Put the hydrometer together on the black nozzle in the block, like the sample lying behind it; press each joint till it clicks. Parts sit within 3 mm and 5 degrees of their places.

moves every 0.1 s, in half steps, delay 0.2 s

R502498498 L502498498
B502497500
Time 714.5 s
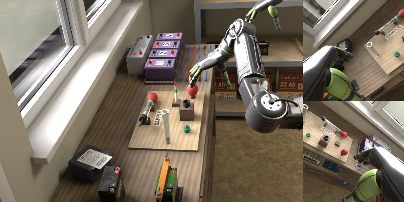C532 R599654624500600501405500530096t515488623i521606624m504606625r487607622l472604602e693620644 L537666544500600500595500470096t515512623i521394624m504394625r487393622l472396602e564646464

B509488500
B518477500
B525467500
B531459500
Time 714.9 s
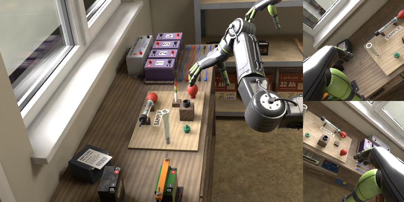C532 R599653626500600501405500530096t515488623i521606624m504606625r487607622l472604602e692620647 L537666546500600501595500470096t515512623i521394624m504394625r487393622l472396602e563646466

R497502508 B535454500
B537452500
B535454500
B532459500
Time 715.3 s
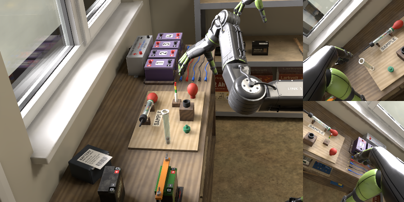C532 R590654650500600501405500530096t515488623i521606624m504606625r487607622l472604602e685620667 L528666570500600500595500470096t515512623i521394624m504394625r487393622l472396602e556646487

B527465499
B520474499
B511485500
hold
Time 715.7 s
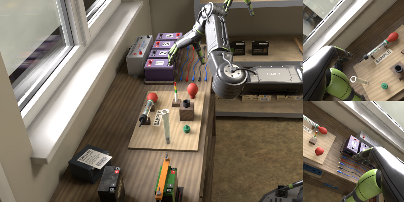C532 R583654670500600500405500530096t515488623i521606624m504606625r487607622l472604602e677620688 L520666590500600500595499470096t515512623i521394624m504394625r487393622l472396602e548646508

hold
hold
hold
hold
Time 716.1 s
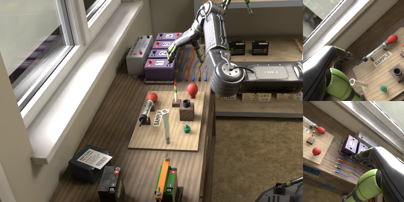C532 R582653671500600501405500530096t515488623i521606624m504606625r487607622l472604602e675620693 L520666591500600500595500470096t515512623i521394624m504394625r487393622l472396602e546646512

hold
hold
hold
hold
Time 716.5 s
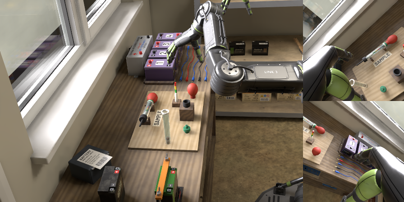C532 R582654673500600500405500530096t515488623i521606624m504606625r487607622l472604602e675620693 L520666593500600500595500470096t515512623i521394624m504394625r487393622l472396602e546646513

hold
hold
Li501500500r500505501
Lm501500500r500528499l501515506
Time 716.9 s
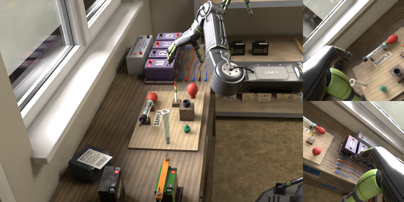C532 R582654672500600501405500530096t515488623i521606624m504606625r487607622l472604602e675620693 L520666592500600500595500470096t515512623i521394624m504394625r487393622l472396602e546646513

Li502500500m502500500r501560478l505546502
Lr502558452l507563477
Lr504533448l506546454
Lr502507468l503517460
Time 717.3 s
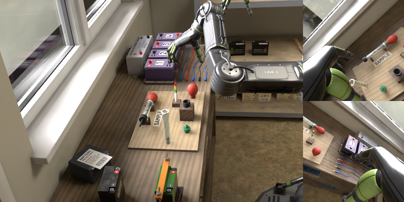C532 R582654672500600501405500530096t515488623i521606624m504606625r487607622l472604602e675620693 L520666592500600500595500470096t515512623i523395624m505394625r486442610l474430608e546646513

Ll501501482
Lr500500497l500498495
L499500496t500491501i500512501m500509500r500500499l501499496
L495504491t500488501i500515501m500512500
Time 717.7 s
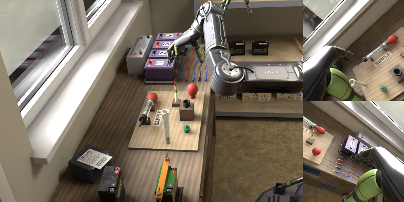C532 R582654672500600501405500530096t515488623i521606624m504606625r487607622l472604602e675620693 L520666592500600500595500470096t515512623i523394624m506394625r490460567l478462564e546646513

L486512484t500486501i501513500m500512500
L476522475t500488500i501511500m500512500
L465534465t500487500i500512500m500512500
L455544456t500488500i500505500m500512500
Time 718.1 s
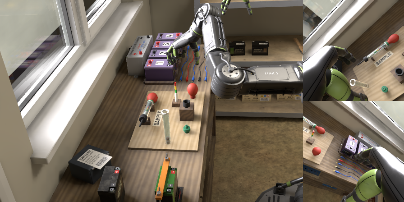C532 R582654672500600501405500530096t515488623i521606624m504606625r487607622l472604602e675620693 L517668590500600500595500470075t515499624i524410625m506407625r490460566l479461560e546647511

L448554449t500495500i500505500m500505500
L446560447t500497500i500503500m500505500
R502498498 L449562451i500502500m500502500
L453564456t501487498i499506499m500507498r500499498l500500498
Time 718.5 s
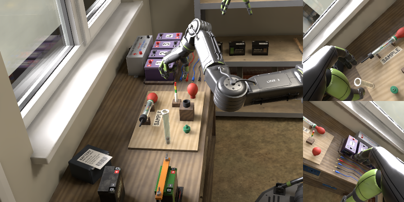C532 R582654672500600501405500530096t515488623i521606624m504606625r487607622l472604602e675620693 L507679581501600500595499470053t515487624i524419625m506419625r490460566l479461560e547654503

L458564461t500497500i500502500m500502500r500500499l500501500
L470558470t500501500i500499500m501500500e509520477
L483546480r500500501l500500501e508518483
L492530489i500499500m500499500e505516491
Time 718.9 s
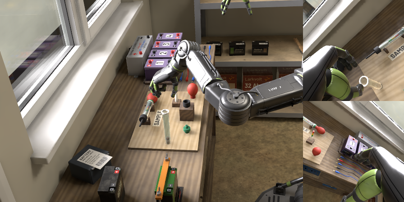C532 R582654672500600501405500530096t515488623i521606624m504606625r487607622l472604602e675620693 L497694572501600500595499470042t515480624i523424625m506423625r490460565l479461559e549662496

L497518496e502508498
L502508498
hold
hold
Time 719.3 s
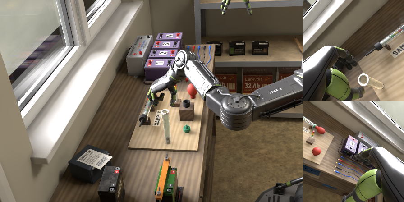C532 R582654672500600501405500530096t515488623i521606624m504606625r487607622l472604602e675620693 L495700570500600500595500470047t515484624i524422625m506422625r490460566l479461560e550665493

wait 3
L502496498
hold
L502496498
hold
hold
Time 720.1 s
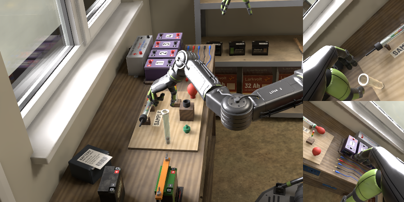C532 R582654672500600501405500530096t515488623i521606624m504606625r487607622l472604602e675620693 L495700570500600500595500470047t515484624i524422625m506422625r490460566l479461560e550664493

L504504497
L504514497
L504528497
L504538497500500502500
L504540499
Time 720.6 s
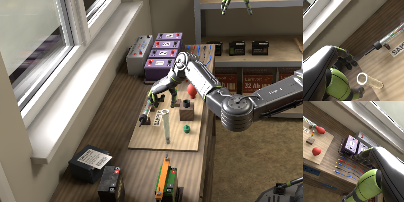C532 R582654672500600501405500530096t515488623i521606624m504606625r487607622l472604602e675620693 L495702570500600500595500470047t515484624i524422625m506422625r490460566l479461560e551665493

L502536500t500495500i500505500m500505500
L502526500
L500514498t500495500i500505500
L502506498t500496500i500505500m500504500
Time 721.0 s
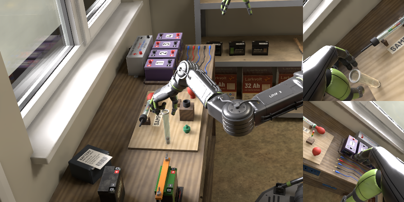C532 R582654672500600501405500530096t515488623i521606624m504606625r487607622l472604602e675620693 L495711570500600500595500470042t515482624i524425625m506425625r490460566l479461560e551669492

Lt500496500i500504500m500504500
Li500505500m500504500
Lt500496500i500505500m500504500
Lt500496500i500505500m500504500
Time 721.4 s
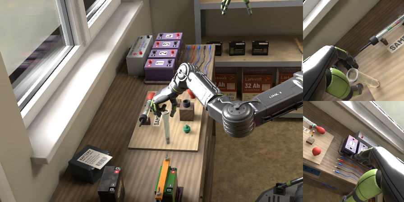C532 R582654672500600501405500530096t515488623i521606624m504606625r487607622l472604602e675620693 L495712570500600500595500470032t515477624i524430625m506430625r490460566l479461560e552670492

Lt500496500i500505500m500504500
Lt500496500i500505500m500504500
Lt500501500i501500500m500504500
Li500499500m500505500
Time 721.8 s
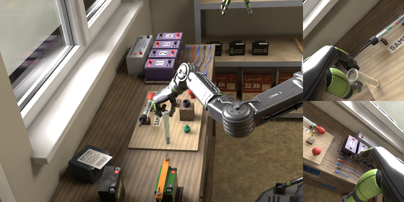C532 R582654672500600501405500530096t515488623i521606624m504606625r487607622l472604602e675620693 L495712570500600500595500470023t515473624i524436626m506435625r490460566l479461560e552670492

Lt500495499i499503499m500501499
Lt501485496i499507498m500503498r500500498l500500498
L502490498t501486497r500500497l501500497
L502480498t501486497i499507498m500505498
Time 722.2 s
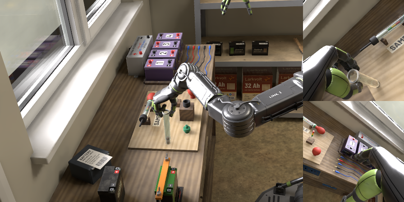C532 R582654672500600501405500530096t515488623i521606624m504606625r487607622l472604602e675620693 L495712570500600500595500470022t515474624i524437625m506437625r490460566l479461560e552670492

L502466500t501485496i498509497m500507497r500500497l501499497
L502456502t501484495r500500497
L508448511i499510497l500500498
L513448522t501483495i499510497m500507497r500500497l500500498
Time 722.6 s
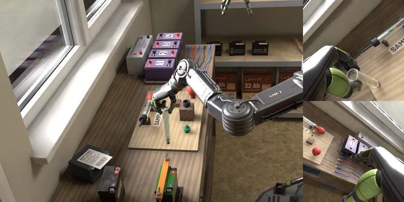C532 R582654672500600501405500530096t515488623i521606624m504606625r487607622l472604602e675620693 L495707570500600500595500470019t515472624i524437625m506437625r490460562l479460556e551669492

L524448543l500500498e485474536
L533450560t502482495m499508497r500499497l500499498e483470549
L540452571i498510497l500499498e482474561
L543456577t502481494r499499498e485474565
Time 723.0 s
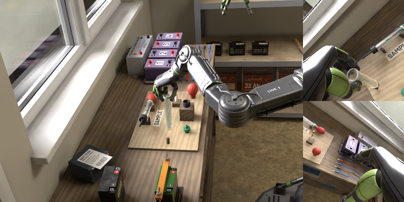C532 R582654672500600501405500530096t515488623i521606624m504606625r487607622l472604602e675620693 L499696577499600500595501470019t515471624i524438625m507437625r491460559l479460553e549664497

L541460579i498511497l500499498
L541464577500500498500t503480494i497513496r499499499
L543470577i497514495
L543474575t503480493i497515495r500498499
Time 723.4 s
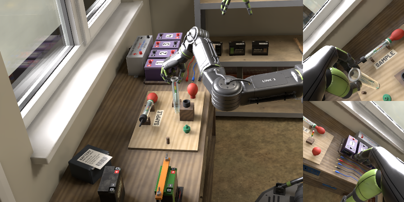C532 R582654672500600501405500530096t515488623i521606624m504606625r487607622l472604602e675620693 L508687595500600500595500470018t514470624i525436626m505439624r490459557l478459551e546658511

L537484565t503479493
L529494550
L519504532t504479493i497516495m501506498
L510508515
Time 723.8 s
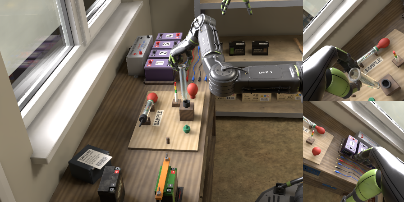C532 R582654673500600501405500530096t515488623i521606624m504606625r487607622l472604602e675620693 L517683611501600500595499470018t515470624i525436626m505439624r490457556l478458551e546655527

L505506503
hold
hold
hold
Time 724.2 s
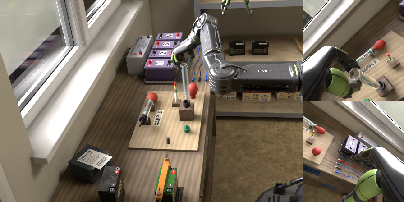C532 R582654672500600501405500530096t515488623i521606624m504606625r487607622l472604602e675620693 L518685614501600500595499470018t515470624i525436626m506439624r490457556l478458551e546656531

L501504496505500503500
L501512492507500505500
L503518490507500505500e498510482
L503518492506500503500
L501516496
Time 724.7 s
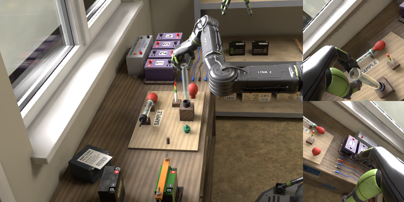C532 R582654672500600501405500530096t515488623i521606624m504606625r487607622l472604602e675620693 L518686614498600502595502470018t515470624i525436626m506439624r490457556l478458551e546657529

L502514498t504479493i496517494
L502508498
hold
hold
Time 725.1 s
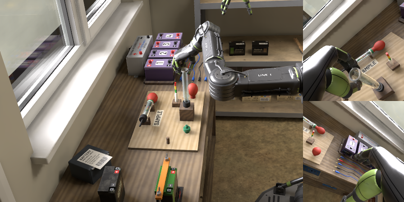C532 R582654672500600501405500530096t515488623i521606624m504606625r487607622l472604602e675620693 L518690613497600505595504470018t515471624i525436626m506439624r490457556l478458551e546660527

hold
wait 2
L501500496
hold
hold
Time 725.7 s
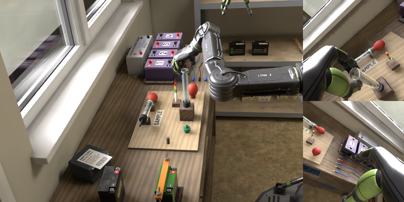C532 R582654672500600501405500530096t515488623i521606624m504606625r487607622l472604602e675620693 L518691613497600505595504470018t516471624i524436626m506439624r490457556l478458551e546660527

Lm500505498
hold
L500500498t503475491i497519493m500506498
L500504500t503474490i497520492m500507497
L502508500
L502512498
L502514498
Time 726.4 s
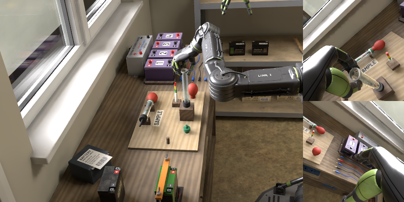C532 R582654672500600501405500530096t515488623i521606624m504606625r487607622l472604602e675620693 L518691613497600505595504470018t516470624i524436626m506439624r490457556l478458551e546660527

L502514498
L502516498
L502518498
L501522496
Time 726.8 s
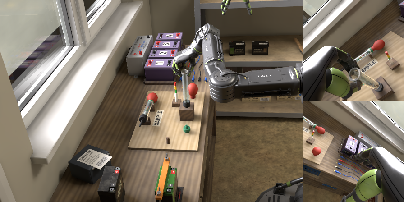C532 R582654672500600501405500530096t515488623i521606624m504606625r487607622l472604602e675620693 L518693613497600505595505470018t516471624i524436626m506439624r490457556l478458551e546661527

L501524496
L500498498500500500500
L500492498
L500496498500500500500
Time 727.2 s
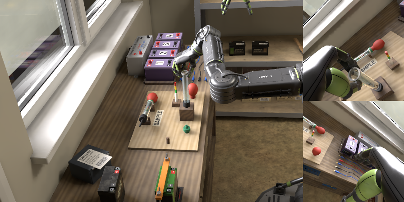C532 R582654672500600501405500530096t515488623i521606624m504606625r487607622l472604602e675620693 L518694613496600506595505470018t516470624i524436626m506439624r490457556l478458551e546662527

hold
L504494497
hold
Lm499506498
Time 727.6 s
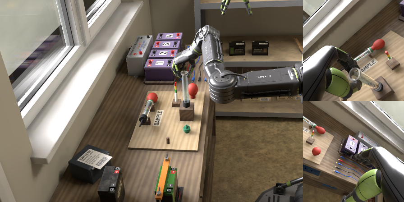C532 R582654672500600501405500530096t515488623i521606624m504606625r487607622l472604602e675620693 L518694613497600505595505470018t515471624i524436626m506439624r490457556l478458551e546662527

hold
L502498498t502484495i498512496m500504499
Lt501497500i500502500m501500500
Lt500502500i500498500m501498500
Lt500504500i500496500m500496500
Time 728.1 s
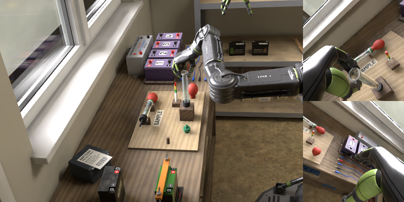C532 R582654672500600501405500530096t515488623i521606624m504606625r487607622l472604602e675620693 L518694613497600505595505470018t515471624i524436626m506439624r490457556l478458551e546662527

Lt500507499i499492499m500491500r500501501l500501501
Lt500514500i499486499m500484500r500501502
Lt500510500i500490499m500487500r500502506l500501504
Li500495500m500493501r500501504l500501504
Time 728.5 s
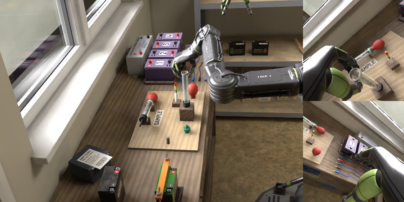C532 R582654672500600501405500530096t515488623i521606624m504606625r487607622l472604602e675620693 L518694613497600505595505470027t515475624i524431626m506434624r490457556l478459551e546662527

Lr500501507l501501506
hold
Lr500501503l501501504
L502496498r500500502l500500502
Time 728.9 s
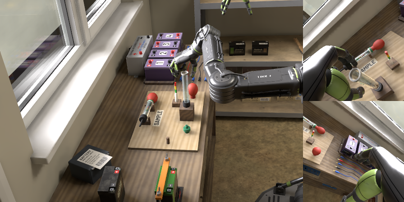C532 R582654672500600501405500530096t515488623i521606624m504606625r487607622l472604602e675620693 L518694613497600505595505470048t515485624i524421625m506422625r490459562l478460556e546662527

L502494498l500500501
L502488498
L502480498
L501466496
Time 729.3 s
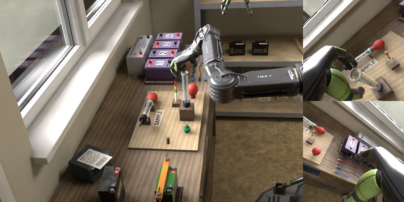C532 R582654672500600501405500530096t515488623i521606624m504606625r487607622l472604602e675620693 L518693613497600505595505470048t515485624i524422625m506422626r490460566l479461559e546662527

L501456496
L502452498
L502456498
L502470498
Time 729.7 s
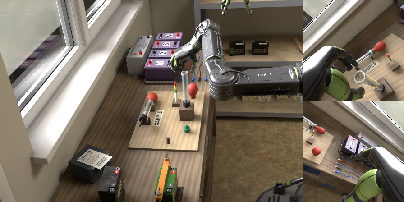C532 R582654672500600501405500530096t515488623i521606624m504606625r487607622l472604602e675620693 L518687613497600505595505470048t515485624i524422625m506422626r490459566l479461559e546658527

L502482498
hold
hold
hold
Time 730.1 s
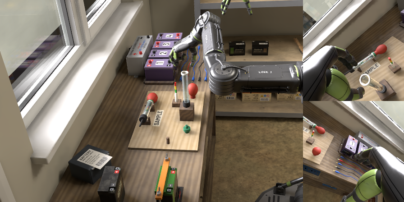C532 R582654672500600501405500530096t515488623i521606624m504606625r487607622l472604602e675620693 L518680613497600505595505470048t515485624i524422625m506422626r490459566l479461559e546655528

Li500499500
Lt500504501i499494501m499508496
Lt500514501i496484501m499525482
Lt500522500i494478499m499533462
Lt500522498i494480497m500523458
Li495489497m501507473
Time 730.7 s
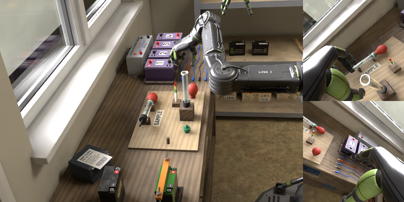C532 R582654672500600501405500530096t515488623i521606624m504606625r487607622l472604602e675620693 L518680613497600505595505470052t515490625i522414627m506433619r490459566l479461559e546655528

Lm501502489
Lm501501494
Lm500501496
Lt500496501i500503501
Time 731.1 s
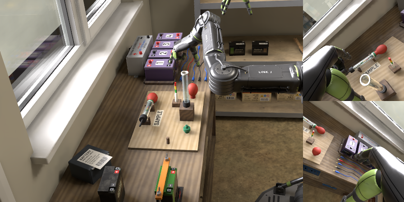C532 R582654672500600501405500530096t515488623i521606624m504606625r487607622l472604602e675620693 L518680613497600505595505470071t515512623i516395624m506456578r490459566l479461559e546655528

L499500504t500483502i500519502
L494502513t500484501i500518502
L488512530498500498500t500488500i500514500
L481522549t500491500i500511500
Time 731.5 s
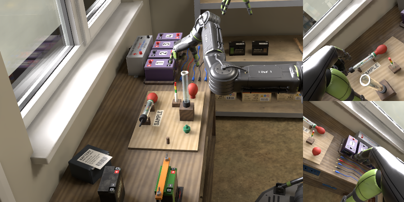C532 R582654672500600501405500530096t515488623i521606624m504606625r487607622l472604602e675620693 L518680614497600505595505470062t515506624i515401625m506457575r490459566l479461559e546655529

L475534566498500498500t500487500i500512500
L470546575498500498500t500487500i500512500e519508580
L472560575496500499500t500490500i500511500e528506583
L475568566496500499500t500491500i500505500e531500580
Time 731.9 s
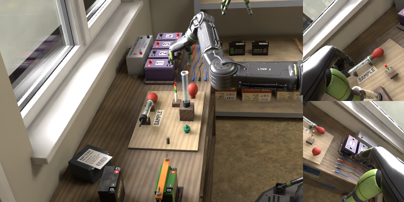C532 R582654672500600501405500530096t515488623i521606624m504606625r487607622l472604602e675620693 L514686624499600503595502470036t515490625i515421626m506457575r490459566l479461559e548656540

L479570549t500496500e529500565
L484564530500500502500t501494498i501509498m500500499r500500499l500500499e523512547
L492552513t501499500i500502500m500499500r500501500l501500500e514524528
L499534504t501490498i501510498m500500499r500500499l500500499e508518511
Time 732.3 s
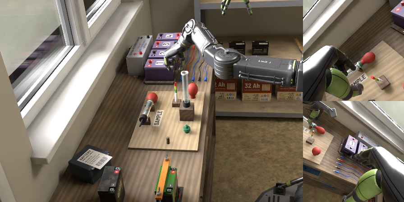C532 R582654673500600501405500530096t515488623i521606624m504606625r487607622l472604602e675620693 L509701639501600500595499470020t515478625i515429626m506457574r490459566l479461559e554656557

L502516500t499501500i499499500m500500501r500500501l500500501
L504504497500500500500t499501500i499497500
L502498498i499495501
Lt500501501
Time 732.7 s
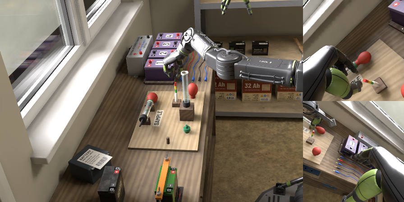C532 R582654672500600501405500530096t515488623i521606624m504606625r487607622l472604602e675620693 L507709641500600500595500470009t516471623i516437624m506457574r490460566l479461559e556660560

hold
L504500497
L504506497
L506516497
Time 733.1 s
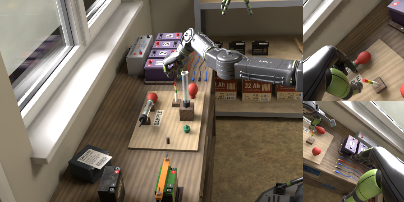C532 R582654672500600501405500530096t515488623i521606624m504606625r487607622l472604602e675620693 L507709642500600499595499469016t515475624i515432625m506457575r490460567l478461560e556660560

L508526497
L508528497502500502500
L504526497t500497500i500501500
L502520498t500494500i500504500
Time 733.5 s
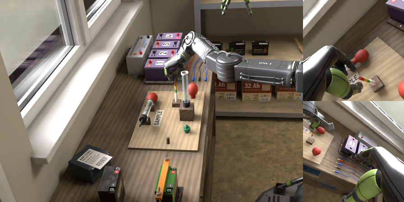C532 R582654672500600501405500530096t515488623i521606624m504606625r487607622l472604602e675620693 L509714642500600500595500469015t515475625i515432625m506457575r490460567l478461560e556662560

L502510498t500494500
L502502498t500495500i500504500
L502500498t500495500i500504500
Lt500495500i500504500
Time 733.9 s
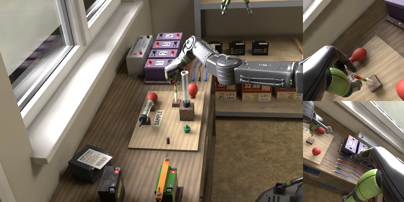C532 R582654672500600501405500530096t515488623i521606624m504606625r487607622l472604602e675620693 L509718642500600500595500470008t515469625i515435625m506457575r490460567l478461560e556665560

Lt500495500i500504500
Lt500495500i500505500
L502498498t500495500i501505500
Lt500495500i501505500
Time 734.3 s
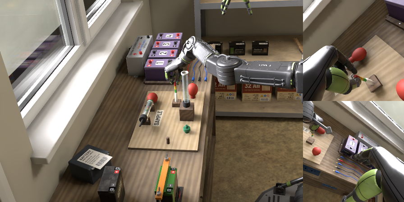C532 R582654672500600501405500530096t515488623i521606624m504606625r487607622l472604602e675620693 L509718642500600500595500470000t515464625i516440625m506457575r490460567l478461560e556665560

L501500496t500497499i500503499m500500499r500500499l500500499
Lt500495498i500505498m500500497r500500497l501500497
hold
L502498498t501492498i501507498m500500497r500500497l501500497
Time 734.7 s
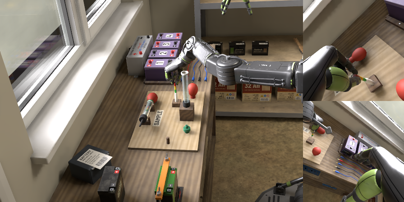C532 R582654672500600501405500530096t515488623i521606624m504606625r487607622l472604602e675620693 L509718642500600500595500470000t515462625i516442626m506457574r490460566l478461559e556665560

Lm500500497r500500497
hold
Lt501494498m500500497r500499498l500499499
L502496498l500499499
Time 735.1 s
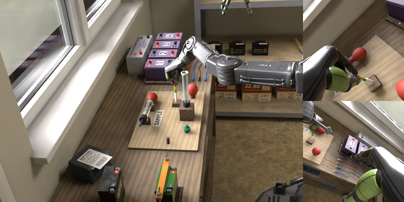C532 R582654672500600501405500530096t515488623i521606624m504606625r487607622l472604602e675620693 L509718642500600500595500470000t515461625i516443626m506456570r490460562l479461556e556665560

L502488498
L502474498
L501458496
L501444496
L501430496
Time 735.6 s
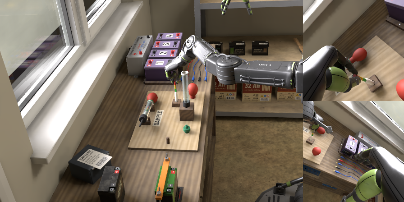C532 R582654672500600501405500530096t515488623i521606624m504606625r487607622l472604602e675620693 L509716642500600500595500470000t515461625i516443626m506456568r490459561l479460555e556664559

L503416492
L506404485e495446495
L507400479e495442491
L510398472e496434482
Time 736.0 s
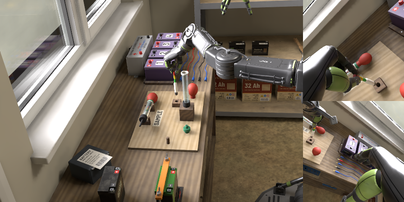C532 R582654672500600501405500530096t515488623i521606624m504606625r487607622l472604602e675620693 L509702641500600501595500470000t515461625i516443626m506456568r490459561l479460555e555657558

L513400466500498498500e498430474
L514404458
L516406455
L519410449
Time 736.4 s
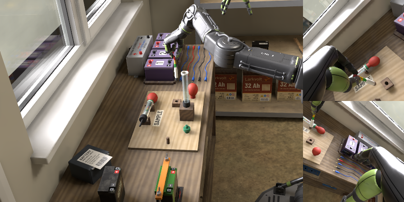C532 R582654672500600501405500530096t515488623i521606624m504606625r487607622l472604602e675620693 L511680636500600500595500470000t515461625i516443626m506456568r490459561l479460555e554643553

L521414445
L520426443
L521442445t501492498
L518466453i501507498r500500499e496480460
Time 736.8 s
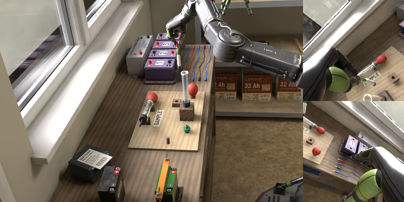C532 R582654672500600501405500530096t515488623i521606624m504606625r487607622l472604602e675620693 L514661625500600500596500471000t515461625i516443626m506456568r490459561l479460555e553633544

L513488464m500500499l500500499
L507506479t501493498i501506498
L505514489
hold
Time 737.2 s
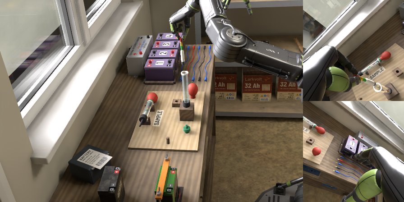C532 R582654672500600501405500530096t515488623i521606624m504606625r487607622l472604602e675620693 L518653616500600500596500470000t515461625i516443626m506456568r490459560l479460555e552629535

Lm500500501l500500501
hold
hold
L503506495
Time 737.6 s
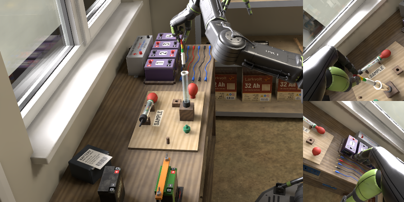C532 R582654672500600501405500530096t515488623i521606624m504606625r487607622l472604602e675620693 L518655615500600500596500470000t515461625i516443626m506456567r490459560l479460554e551630533

L505514495
L503522495500500502500
L503526495
L503526495502500502500
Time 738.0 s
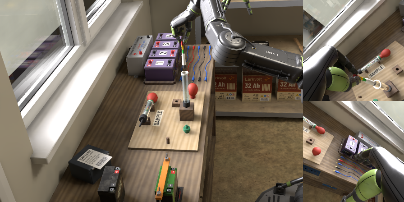C532 R582654672500600501405500530096t515488623i521606624m504606625r487607622l472604602e675620693 L518656614500600500596500470000t515461625i516443626m506456568r490459560l478460555e551631533

L504526497
L502530498
L502532498
L501542496
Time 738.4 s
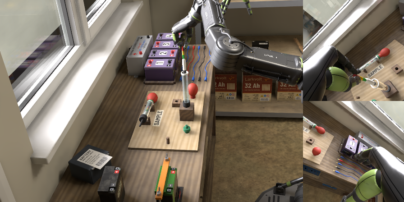C532 R582654672500600501405500530096t515488623i521606624m504606625r487607622l472604602e675620693 L519663614499600501595501470000t515461625i516443626m506456568r490459560l478460555e549635531

L501550496e495520491
L502554498
L502554498
L502554498
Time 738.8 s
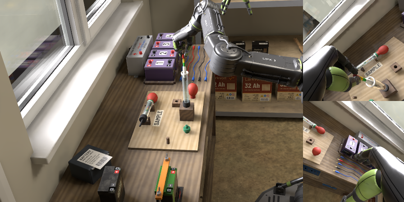C532 R582654672500600501405500530096t515488623i521606624m504606625r487607622l472604602e675620693 L519672614499600501595501470000t515461625i516443626m506456568r490459560l478460555e548639530

L501550496
L501538496
L502524498
hold
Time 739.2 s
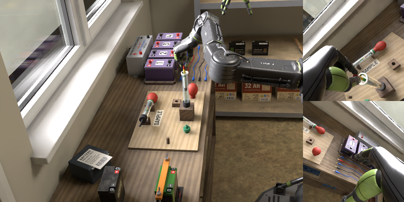C532 R582654672500600501405500530096t515488623i521606624m504606625r487607622l472604602e675620693 L519684614499600501596501470000t515461625i516443626m506456568r490459560l478460555e547645529

L502500498
hold
hold
Lt501495499i501503500r500500501
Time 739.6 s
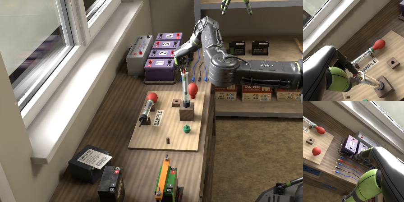C532 R582654672500600501405500530096t515488623i521606624m504606625r487607622l472604602e675620693 L519688614499600501596501470000t515461625i516443626m506456568r490459560l478460555e546647528

Lt501507501i500491502m500504509
Lt500525502i502472502m498490537r500500502l501500501
Lt498540501i505463500m498461553l500500502
Lt499543497i507465497m500444544r500500502
Li506478496m502449519r500500502l500500502
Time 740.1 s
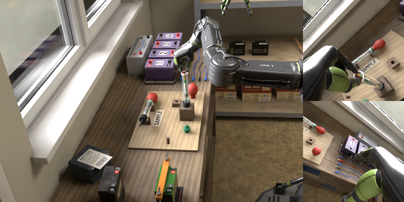C532 R582654672500600501405500530096t515488623i521606624m504606625r487607622l472604602e675620693 L519688614499600501596501470008t516469626i516432628m506459583r490459561l479460555e546647528

Li503489497
Lm501487499r500500502l500500502
Lt500502499
L502496498t500491501i500507501m500506500r500501502l501501502
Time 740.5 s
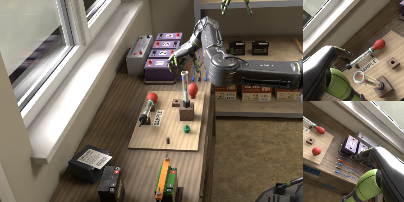C532 R582654672500600501405500530096t515488623i521606624m504606625r487607622l472604602e675620693 L519688614499600501596501470096t515510624i523395625m506399626r490459563l478460558e546647528

L502488498t500484501i500516501m500511500l501501501
L501478496t500485501m500511500
L501472490t500488500i500511500m500511500
L499472482t500487500i500512500m500512500
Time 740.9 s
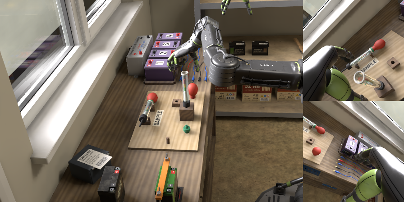C532 R582654672500600501405500530096t515488623i521606624m504606625r487607622l472604602e675620693 L519687614499600501595501470086t515503624i523403626m506401626r491460566l479461560e546647528

L498492470t500493500i500511500m500512500
L496516460t500495500i500505500m500506500
L495544450t500497500i500503500m500505500e496522454
L494564444t500498500m500501500e497530448
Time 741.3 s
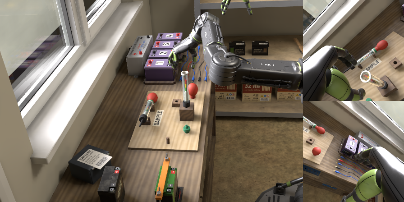C532 R582654672500600501405500530096t515488623i521606624m504606625r487607622l472604602e675620693 L518683611499600501596501470055t515487624i523419625m506416626r491460566l479461560e546645525

L494574444t500495500i500504500m500503499r500500498l500500498e499536450
L495582448498502500500t500499500i500501500r499500500l500500499e501542451
L495586452498502498500i500499500m500502500l500500501e502542457
L496588456l500500501
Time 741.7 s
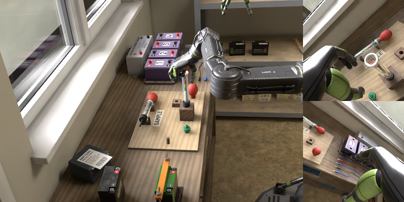C532 R582654672500600501405500530096t515488623i521606624m504606625r487607622l472604602e675620693 L517696600499600501596502470048t515484624i523422625m506420625r491460565l479461559e546652514

L496590460t500501500
L497586466
L498576474
L498562484
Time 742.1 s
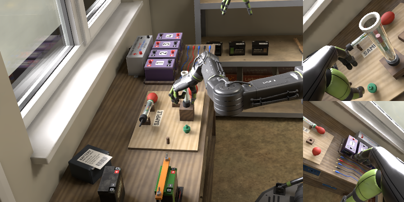C532 R582654672500600501405500530096t515488623i521606624m504606625r487607622l472604602e675621693 L515715591499600500595501470047t515484624i523422625m506422625r490460566l479461560e547662505

L499544490e503516495
L501526496
L502508498
hold
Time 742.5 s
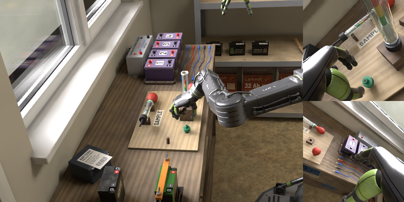C532 R582654672500600501405500530096t515488623i521606624m504606625r487607622l472604602e675620693 L515730587500600500595500470048t515485624i523422625m506422625r490460566l479461560e548669503

hold
L502504498
L504512499
L506526499
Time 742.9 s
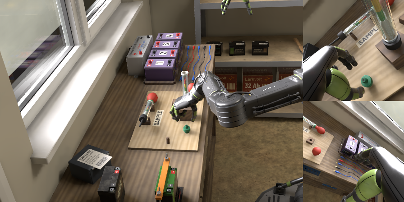C532 R582654672500600501405500530096t515488623i521606624m504606625r487607622l472604602e675620693 L515731587499600500595501470048t515485624i523422625m506422625r490460566l479461560e548669503

L506536497500500498500
L504538497
L504532497t500495500i500505500m500505500
L502522498
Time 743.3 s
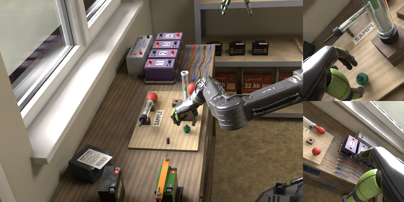C532 R582654672500600501405500530096t515488623i521606624m504606625r487607622l472604602e675620693 L516738587500600500595500470048t515485624i523422625m506422625r490460566l479461560e549672503

L502514498t500495500i500505500m500505500
L502506500t500496500i500505500m500505500
Lt500496500i500505500m500505500
Lt500496500i500505500m500505500
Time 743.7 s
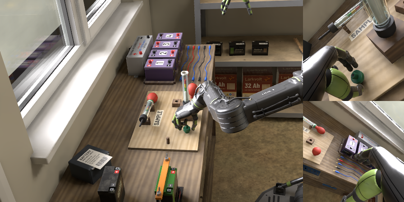C532 R582654672500600501405500530096t515488623i521606624m504606625r487607622l472604602e675620693 L516743587500600500595500470037t515480625i523427625m506427625r490460566l479461560e549676504

L500500498t500495500i500505500m500505500
Lt500495500i500505500m500505500
Lt500498500i500505500m500505500
Lt500498499i500501499m500501499
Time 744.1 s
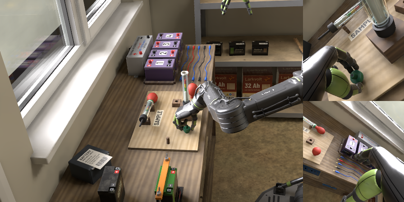C532 R582654672500600501405500530096t515488623i521606624m504606625r487607622l472604602e675620693 L516743587500600500595500470027t515475625i524433626m506433626r490460566l479461560e549676504

Lt501487496i499505498m500505497r500499499l500500499
Lt502476493i499509497m500509496r500500497l501500497
Lt503471490i498513496m499513495
L502496498i498514496m499514495r500500497l501499497
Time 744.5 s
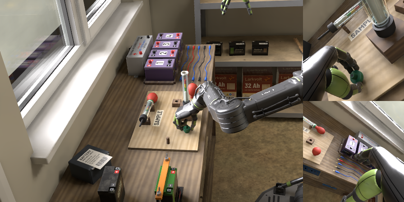C532 R582654672500600501405500530096t515488623i521606624m504606625r487607622l472604602e675620693 L516743587500600500595500470024t515474624i524435625m506435625r490460565l478461559e549676504

L502486498m499514494r500500497l501500498
L502474498t502473490i498515495m500514494l500500498
L502454498r500499497l500500498e495472495
L500432500e493460495
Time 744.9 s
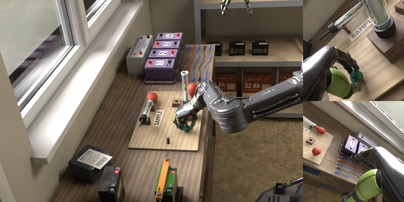C532 R582654672500600501405500530096t515488623i521606624m504606625r487607622l472604602e675620693 L516741587500600500595500470022t516472624i524435625m506435625r490460561l479460555e549676504

L500412502r500499497l500499498e493456495
L503398506e494454497
L503394510e493448507
L502394514500500500500r500499498l500499498e493444511
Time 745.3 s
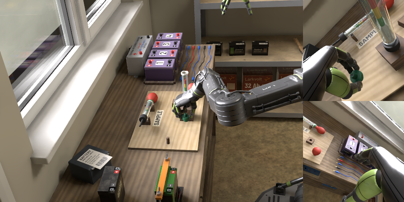C532 R582654672500600501405500530096t515488623i521606624m504606625r487607622l472604602e675620693 L516726588500600500595500470022t516472624i524435625m506435625r490459558l478460553e548668503

L503394520
L504396526
L505398536r500498499
L504402544
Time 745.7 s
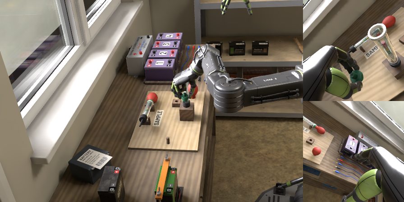C532 R582654672500600501405500530096t515488623i521606624m504606625r487607622l472604602e675620693 L516703592500600500595500470022t516472624i524435625m506435625r490458556l478459551e547657505

L506412556e500448561
L507424566
L507452566500500502500
L504480560
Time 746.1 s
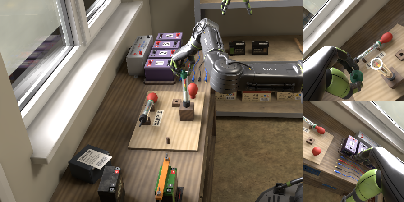C532 R582654672500600501405500530096t515488623i521606624m504606625r487607622l472604602e675620693 L517683603500600500595500470022t516472624i524435625m506435625r490457555l478458551e546646516

L503502538
L502512516
hold
L502502498
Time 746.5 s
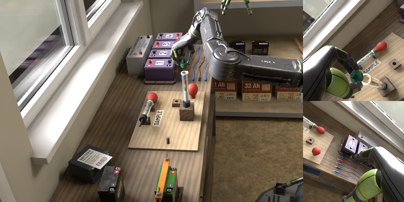C532 R582654673500600501405500530096t515488623i521606624m504606625r487607622l472604602e675620693 L518680614500600500595500470022t516472624i524435625m506435625r490457555l478458551e547642529

hold
hold
Lt502468487i497516494m499516493
L502502498t503465485i497518493m499517492
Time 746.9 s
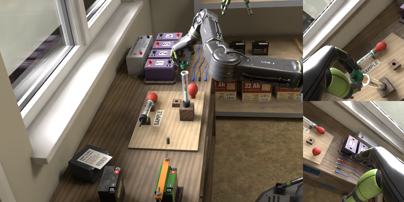C532 R582654672500600501405500530096t515488623i521606624m504606625r487607622l472604602e675620693 L518681614500600500595500470022t516472624i524435625m506435625r490457555l478458551e547643529

L501506496m499518492
L501508496
L502508498
L502508498
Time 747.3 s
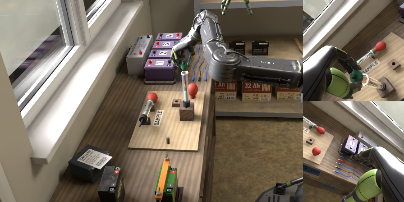C532 R582654672500600501405500530096t515488623i521606624m504606625r487607622l472604602e675620693 L518682614500600500595500469022t515472624i523435625m505435625r490457555l478458551e547644529

L504508497
L502508498
L502508498
L502508498
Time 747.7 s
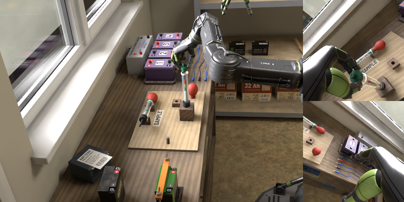C532 R582654672500600501405500530096t515488623i521606624m504606625r487607622l472604602e675620693 L519684615500600500595500469021t515472624i523435625m505435625r490457555l478458551e547645529

L501508496
L501508496
L502508498
L502508498
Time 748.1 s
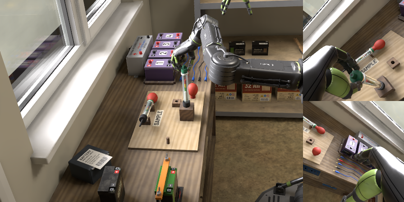C532 R582654672500600501405500530096t515488623i521606624m504606625r487607622l472604602e675620693 L518687614500600500595500470021t515472624i523435625m505435625r490457555l478458551e547646529

L502508498
L500508498
L501510496
L501514496
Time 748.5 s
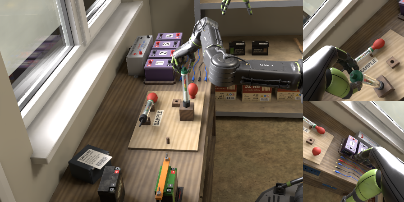C532 R582654672500600501405500530096t515488623i521606624m504606625r487607622l472604602e675620693 L519688615500600500595500470021t515472624i523435625m505435625r490457555l478458551e546648529

L501518496
L502522498
L501526496
L501530496t504465485i498518494e500504498
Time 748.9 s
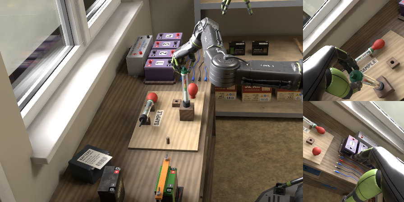C532 R582654672500600501405500530096t515488623i521606624m504606625r487607622l472604602e675620693 L519689615499600501595501469021t515472624i523435625m505435625r490457555l478458551e546648529

L501534496e500506498
L501536496e498516502
L498498498498500498500e500500502
hold
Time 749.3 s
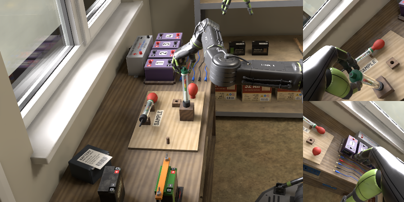C532 R583654672500600501405500530096t515488623i521606624m504606625r487607622l472604602e675620693 L519689615498600501595502470021t515472624i525436625m505436624r490457555l478458551e546648529

hold
hold
hold
hold
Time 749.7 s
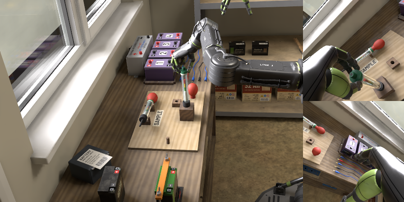C532 R582654673500600501405500530096t515488623i521606624m504606625r487607622l472604602e675620693 L518689615499600501595501469021t515472624i525436625m505435625r490457555l478458551e546647529

hold
hold
L501498496500500498500t502474491i497512496m501512495
L501496496t501492498i499504499m500504499
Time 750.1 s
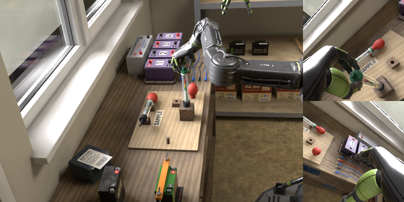C532 R582654672500600501405500530096t515488623i521606624m504606625r487607622l472604602e675620693 L518689615499600501595501469021t516472624i525436625m505435625r490457555l478458551e546647529

Lt500501500i500499500m500499500
L501494496t500503500i501497500m499497500
L502486498t500505500i500495500m500495500
L502474498t500502500i500497500m500497500r500501502l500501501
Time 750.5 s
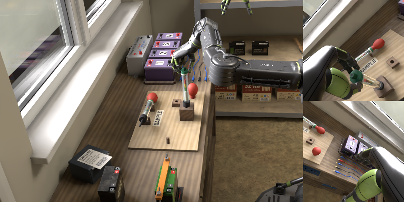C532 R582654672500600501405500530096t515488623i521606624m504606625r487607622l472604602e675620693 L518689615500600500595500469025t515474624i525434625m505434625r490457555l478458551e546647529

L502462498t500508500i499491500m501491500
L502458502t500518500i499481500m501480500r500502506l501502505
L504472518t500518500i499482500r500501504
L509494533500502500500r500503504l501501503
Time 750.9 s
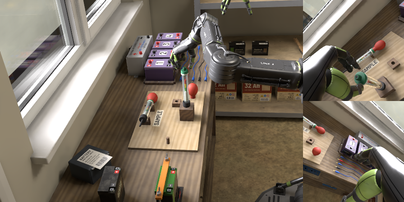C532 R582654672500600501405500530096t515488623i521606624m504606625r487607622l472604602e675620693 L518683615500600500595500469039t515480624i525426625m505426625r490458557l478459552e547645529

L515520550500506500500r500502504l501501503
L517540564500512500500t500501500
L518556572500516500500e512526559
L520566574500520500500r500499501l500500501e514532561
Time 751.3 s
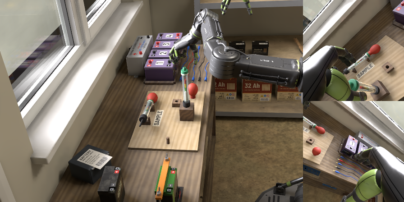C532 R582654672500600501405500530096t515488623i521606624m504606625r487607622l472604602e675620693 L521684624500600500594500466070t515496624i524411625m506411625r490461563l479461557e548645536

R501498496 L520570572500524500500r500499501e516542558
L518574570502526500500r500499501l500499501e519542552
L517578566502524500500
L516580560502520500500
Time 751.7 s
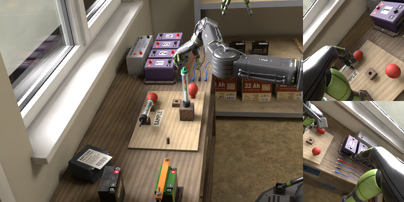C532 R582654672500600501405500530096t515488623i521606624m504606625r487607622l472604602e675620693 L525699640501600499587499451070t515496624i524411625m506411625r490460565l479462558e551652549

L515570546502514502500r500500501l500500501
L510562531500508502500
L506544517
L503528506502502502500
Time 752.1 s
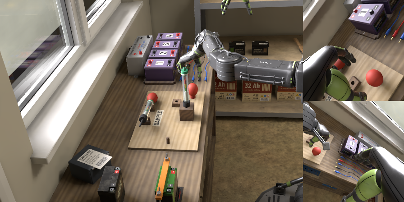C532 R582654672500600501405500530096t515488623i521606624m504606625r487607622l472604602e675620693 L528716653501600499580498440070t515496624i524411625m506411625r490460566l479461560e556662560

hold
hold
L502498498
hold
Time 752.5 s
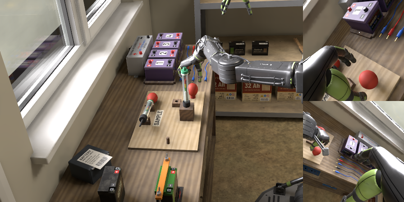C532 R582654672500600501405500530096t515488623i521606624m504606625r487607622l472604602e675620693 L528721655501600500579499439070t515496624i524411625m506411625r490460566l479461560e558666563

hold
L502502500
L504508499
L504520501
L504530501
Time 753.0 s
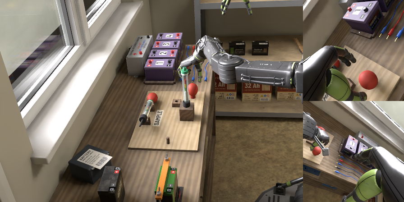C532 R582654672500600501405500530096t515488623i521606624m504606625r487607622l472604602e675620693 L528722655501600500579499439070t515496624i524411625m506411625r490460566l479461560e559666563

L504538501
L504540499
L502534498
L501528496t500495500i500505500m501505500
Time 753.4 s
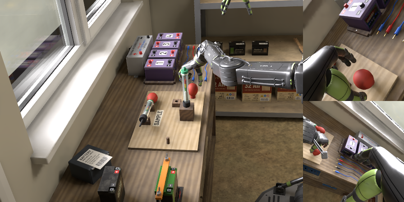C532 R582654672500600501405500530096t515488623i521606624m504606625r487607622l472604602e675620693 L529729656501600500579499439070t515496624i524411625m506411625r490460566l479461560e560670564

L501518496e507520505
L500510498t500495500i500505500m500505500
L500504498t500496500i500505500m500505500
Lt500496500i500505500m500505500
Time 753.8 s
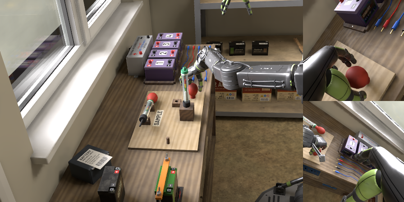C532 R582654672500600501405500530096t515488623i521606624m504606625r487607622l472604602e675620693 L529735656501600500579499439063t515492624i524415625m507414625r490460566l479461560e562674565

Lt500496500i500505500m500505500
Lt500496500i500505500m500505500
L502498498t500496500i500505500m500505500
Lt500496500i500505500m500505500
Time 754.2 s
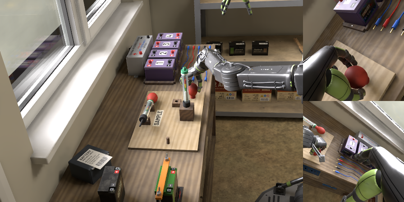C532 R582654672500600501405500530096t515488623i521606624m504606625r487607622l472604602e675620693 L529736656501600500579499439052t515488624i524421625m506420625r490460566l479461560e562675565

Lt500501500i499500500m500505500
Lt500491499i499503499m500503499r500500499l500500499
Lt501481497i499508499m500507498r500500497l501500497
Lt502472494i499512498m500510497
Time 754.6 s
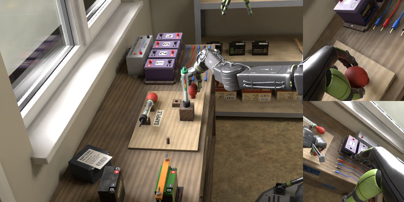C532 R582654672500600501405500530096t515488623i521606624m504606625r487607622l472604602e675620693 L529736656501600500579499439046t515486625i524425625m506425625r490460566l479461560e562675565

Li499512498m499511497r500500497l501499497
L501488496t502473494i499515497m499514496r500500497l501500497
L501474496
L501450496r500500497l500500498
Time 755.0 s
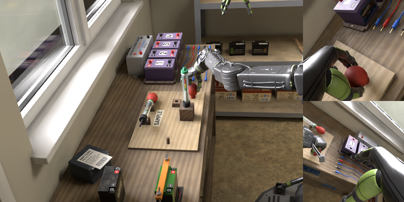C532 R582654672500600501405500530096t515488623i521606624m504606625r487607622l472604602e675620693 L529736656501600500579499439043t515483624i524425625m506425625r491460563l479461557e562675565

L499428494r499500497l500500498
L498410486500496500500
L497398476500492500500r500499497l500499498
L493394467500488500500e480442472
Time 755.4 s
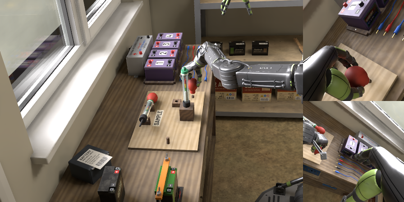C532 R582654672500600501405500530096t515488623i521606624m504606625r487607622l472604602e675620693 L529727655500600500579500439042t515483624i524426625m506426625r490460560l479461554e560671563

L492396459500486500500e480440474
L489400453500484500500e483442468
L489404447500482500500r499499499l500499499e486434470
L488402443500480500500e489428467
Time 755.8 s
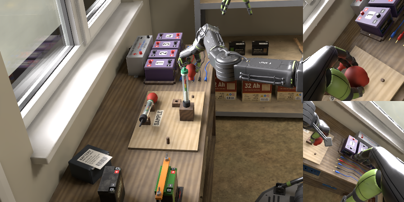C532 R582654672500600501405500530096t515488623i521606624m504606625r487607622l472604602e675620693 L527704649500600500584500446042t515483624i524426625m506426625r491459557l479460552e555659557

L487406439500480500500e491440465
L485414433500482498500r500498499e492454459
L484414430500484498500e494456454
L484422428500488500500e493462452
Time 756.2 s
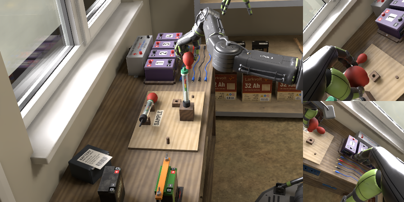C532 R582654672500600501405500530096t515488623i521606624m504606625r487607622l472604602e675620693 L524684637499600501591501459042t515483624i524426625m506426625r490458556l478459551e552645549

L484432428500490500500e493470452
L485452435e495476452
L487474447498498500500e495490464
L493496467498498500500e495504478
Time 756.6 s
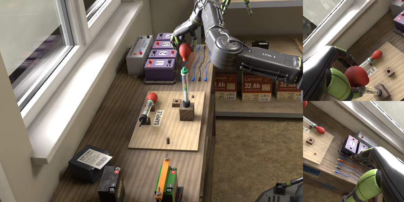C532 R582654672500600501405500530096t515488623i521606624m504606625r487607622l472604602e675620693 L520667622500600501595501468042t515483624i524426625m506426625r490457556l478459551e550637538

L498510484e496508488
hold
L501502496
L501498496
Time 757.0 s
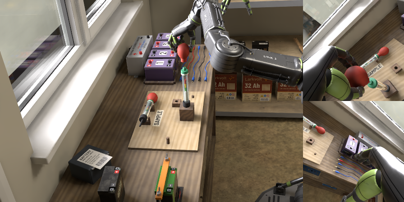C532 R582654672500600501405500530096t515488623i521606624m504606625r487607622l472604602e675620693 L518666615500600500595501470042t515483624i524426625m506426625r490457556l478459551e549636531

hold
hold
hold
L502500498t502469492i498516497m500514496
L502502498502500498500t502468491i498516496m500515495
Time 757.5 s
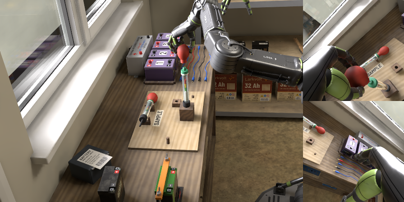C532 R582654672500600501405500530096t515488623i521606624m504606625r487607622l472604602e675620693 L518666614500600500595500470042t515483624i524426625m506426625r490457556l478459551e549637531

L502506498
L500508498502500498500
L500508498
L499508496502500498500
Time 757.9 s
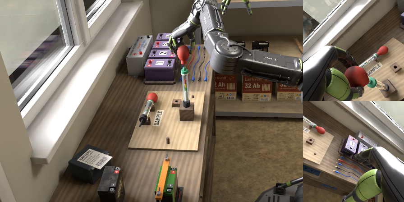C532 R582654672500600501405500530096t515488623i521606624m504606625r487607622l472604602e675620693 L518667614501600501595499470042t515483624i524426625m506426625r490457556l478459551e549637531

L501508496
L502508498
L502508498
L502508498
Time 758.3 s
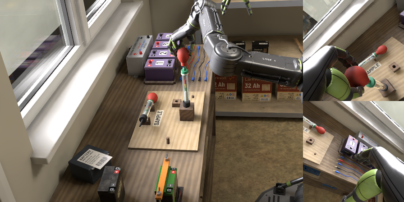C532 R582654672500600501405500530096t515488623i521606624m504606625r487607622l472604602e675620693 L518670614502600502595498470042t515483624i524426625m506426625r490457556l478459551e548639530

L501508496
L501508496
L502510498
L502510498
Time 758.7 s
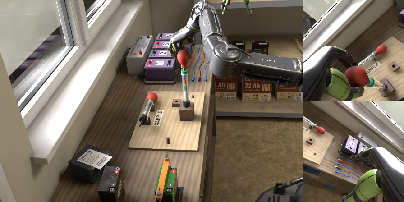C532 R582654672500600501405500530096t515488623i521606624m504606625r487607622l472604602e675620693 L518672614502600501595498470042t515483624i524426625m506426625r490457556l478459551e548640530

L502508498
L499508496
L499508496
L501508496
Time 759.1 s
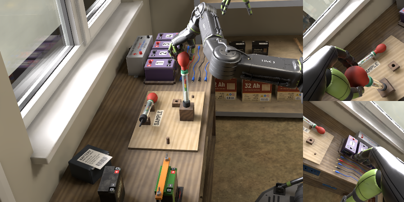C532 R582654672500600501405500530096t515488623i521606624m504606625r487607622l472604602e675620693 L518674615502600501595498470042t515483624i524426625m506426625r490457556l478459551e547641530

L504508497
L504512497
L502516498500500498500
L499520496
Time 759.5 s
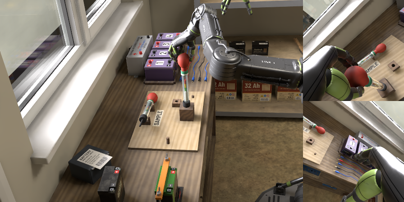C532 R582654672500600501405500530096t515488623i521606624m504606625r487607622l472604602e675620693 L518676614502600502595499470042t515483624i524426625m506426625r490457556l478459551e547642530

L501522496
L500498498500500500500
hold
L500500498
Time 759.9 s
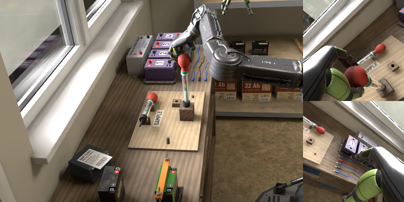C532 R582654672500600501405500530096t515488623i521606624m504606625r487607622l472604602e675620693 L518676614502600503595499470042t515484624i524427625m506426625r490457556l478459551e547643529

hold
hold
hold
hold
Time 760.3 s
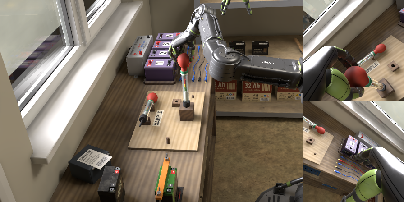C532 R582654672500600501405500530096t515488623i521606624m504606625r487607622l472604602e675620693 L518676615502600502595499470042t515484624i524427625m506426625r490457556l478459551e547643529

L501498496498500498500t502480496i499510498m500509498
Lt500496500i500502500m500502500
L502496498t500502500i500498500m500498500
Lt500503500i500496500m500496500
L502490498t500507500i500492500m500492500r500501501l500501501
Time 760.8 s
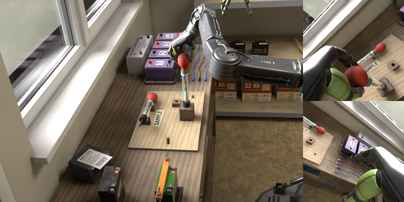C532 R582654672500600501405500530096t515488623i521606624m504606625r487607622l472604602e675620693 L518676614503600501595498470043t515485624i524426625m506426625r490457556l478459551e547643530

L502480498500500502500t500513500i500485500m500485500r500501502l501502503
L502464498t500509500i500489500m500489500r500502506l500502505
L502448498t500504500r500501504
L506434497498500502500r500501507
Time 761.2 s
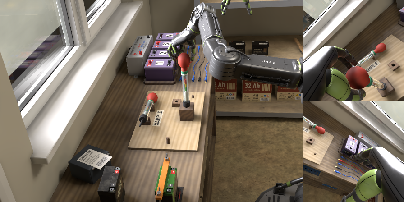C532 R582654672500600501405500530096t515488623i521606624m504606625r487607622l472604602e675620693 L518674614502600501595498470061t515492625i524417625m506416625r490458557l478460552e547642530

L512428496r500501505l500499503
L519436493t501499500r500501503
L523448489498500502500r500500502l501500502
L519464491r500500501e508474501
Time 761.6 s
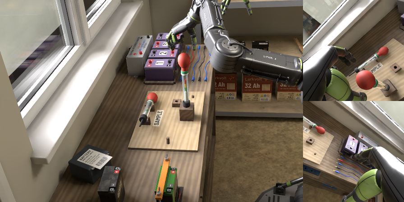C532 R582654672500600501405500530096t515488623i521606624m504606625r487607622l472604602e675620693 L519661614501600500595499470071t514497624i524411625m506411625r490460564l478461556e549635532

L511480494l501500501
L505490495l500500501
hold
hold
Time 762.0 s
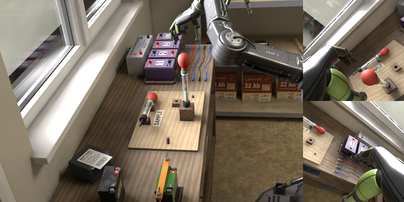C532 R582654672500600501405500530096t515488623i521606624m504606625r487607622l472604602e675620693 L523653613500600499595500470070t515496624i524411625m506411625r490460566l479460559e551630532

hold
hold
hold
hold
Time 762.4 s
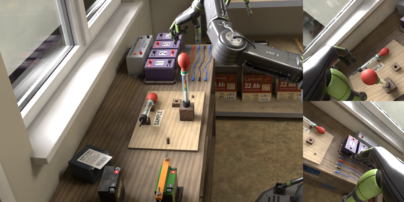C532 R582654672500600501405500530096t515488623i521606624m504606625r487607622l472604602e675620693 L523653613500600500595499470070t515496624i524411625m506411625r490460566l479460559e551630532

hold
hold
hold
hold
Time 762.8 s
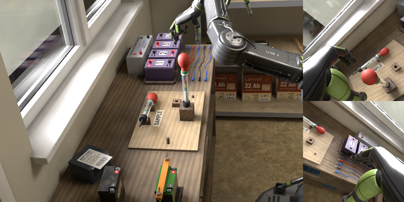C532 R582654672500600501405500530096t515488623i521606624m504606625r487607622l472604602e675620693 L523653613500600500595499470070t515496624i524411625m506411625r490460566l478460559e551630532

done
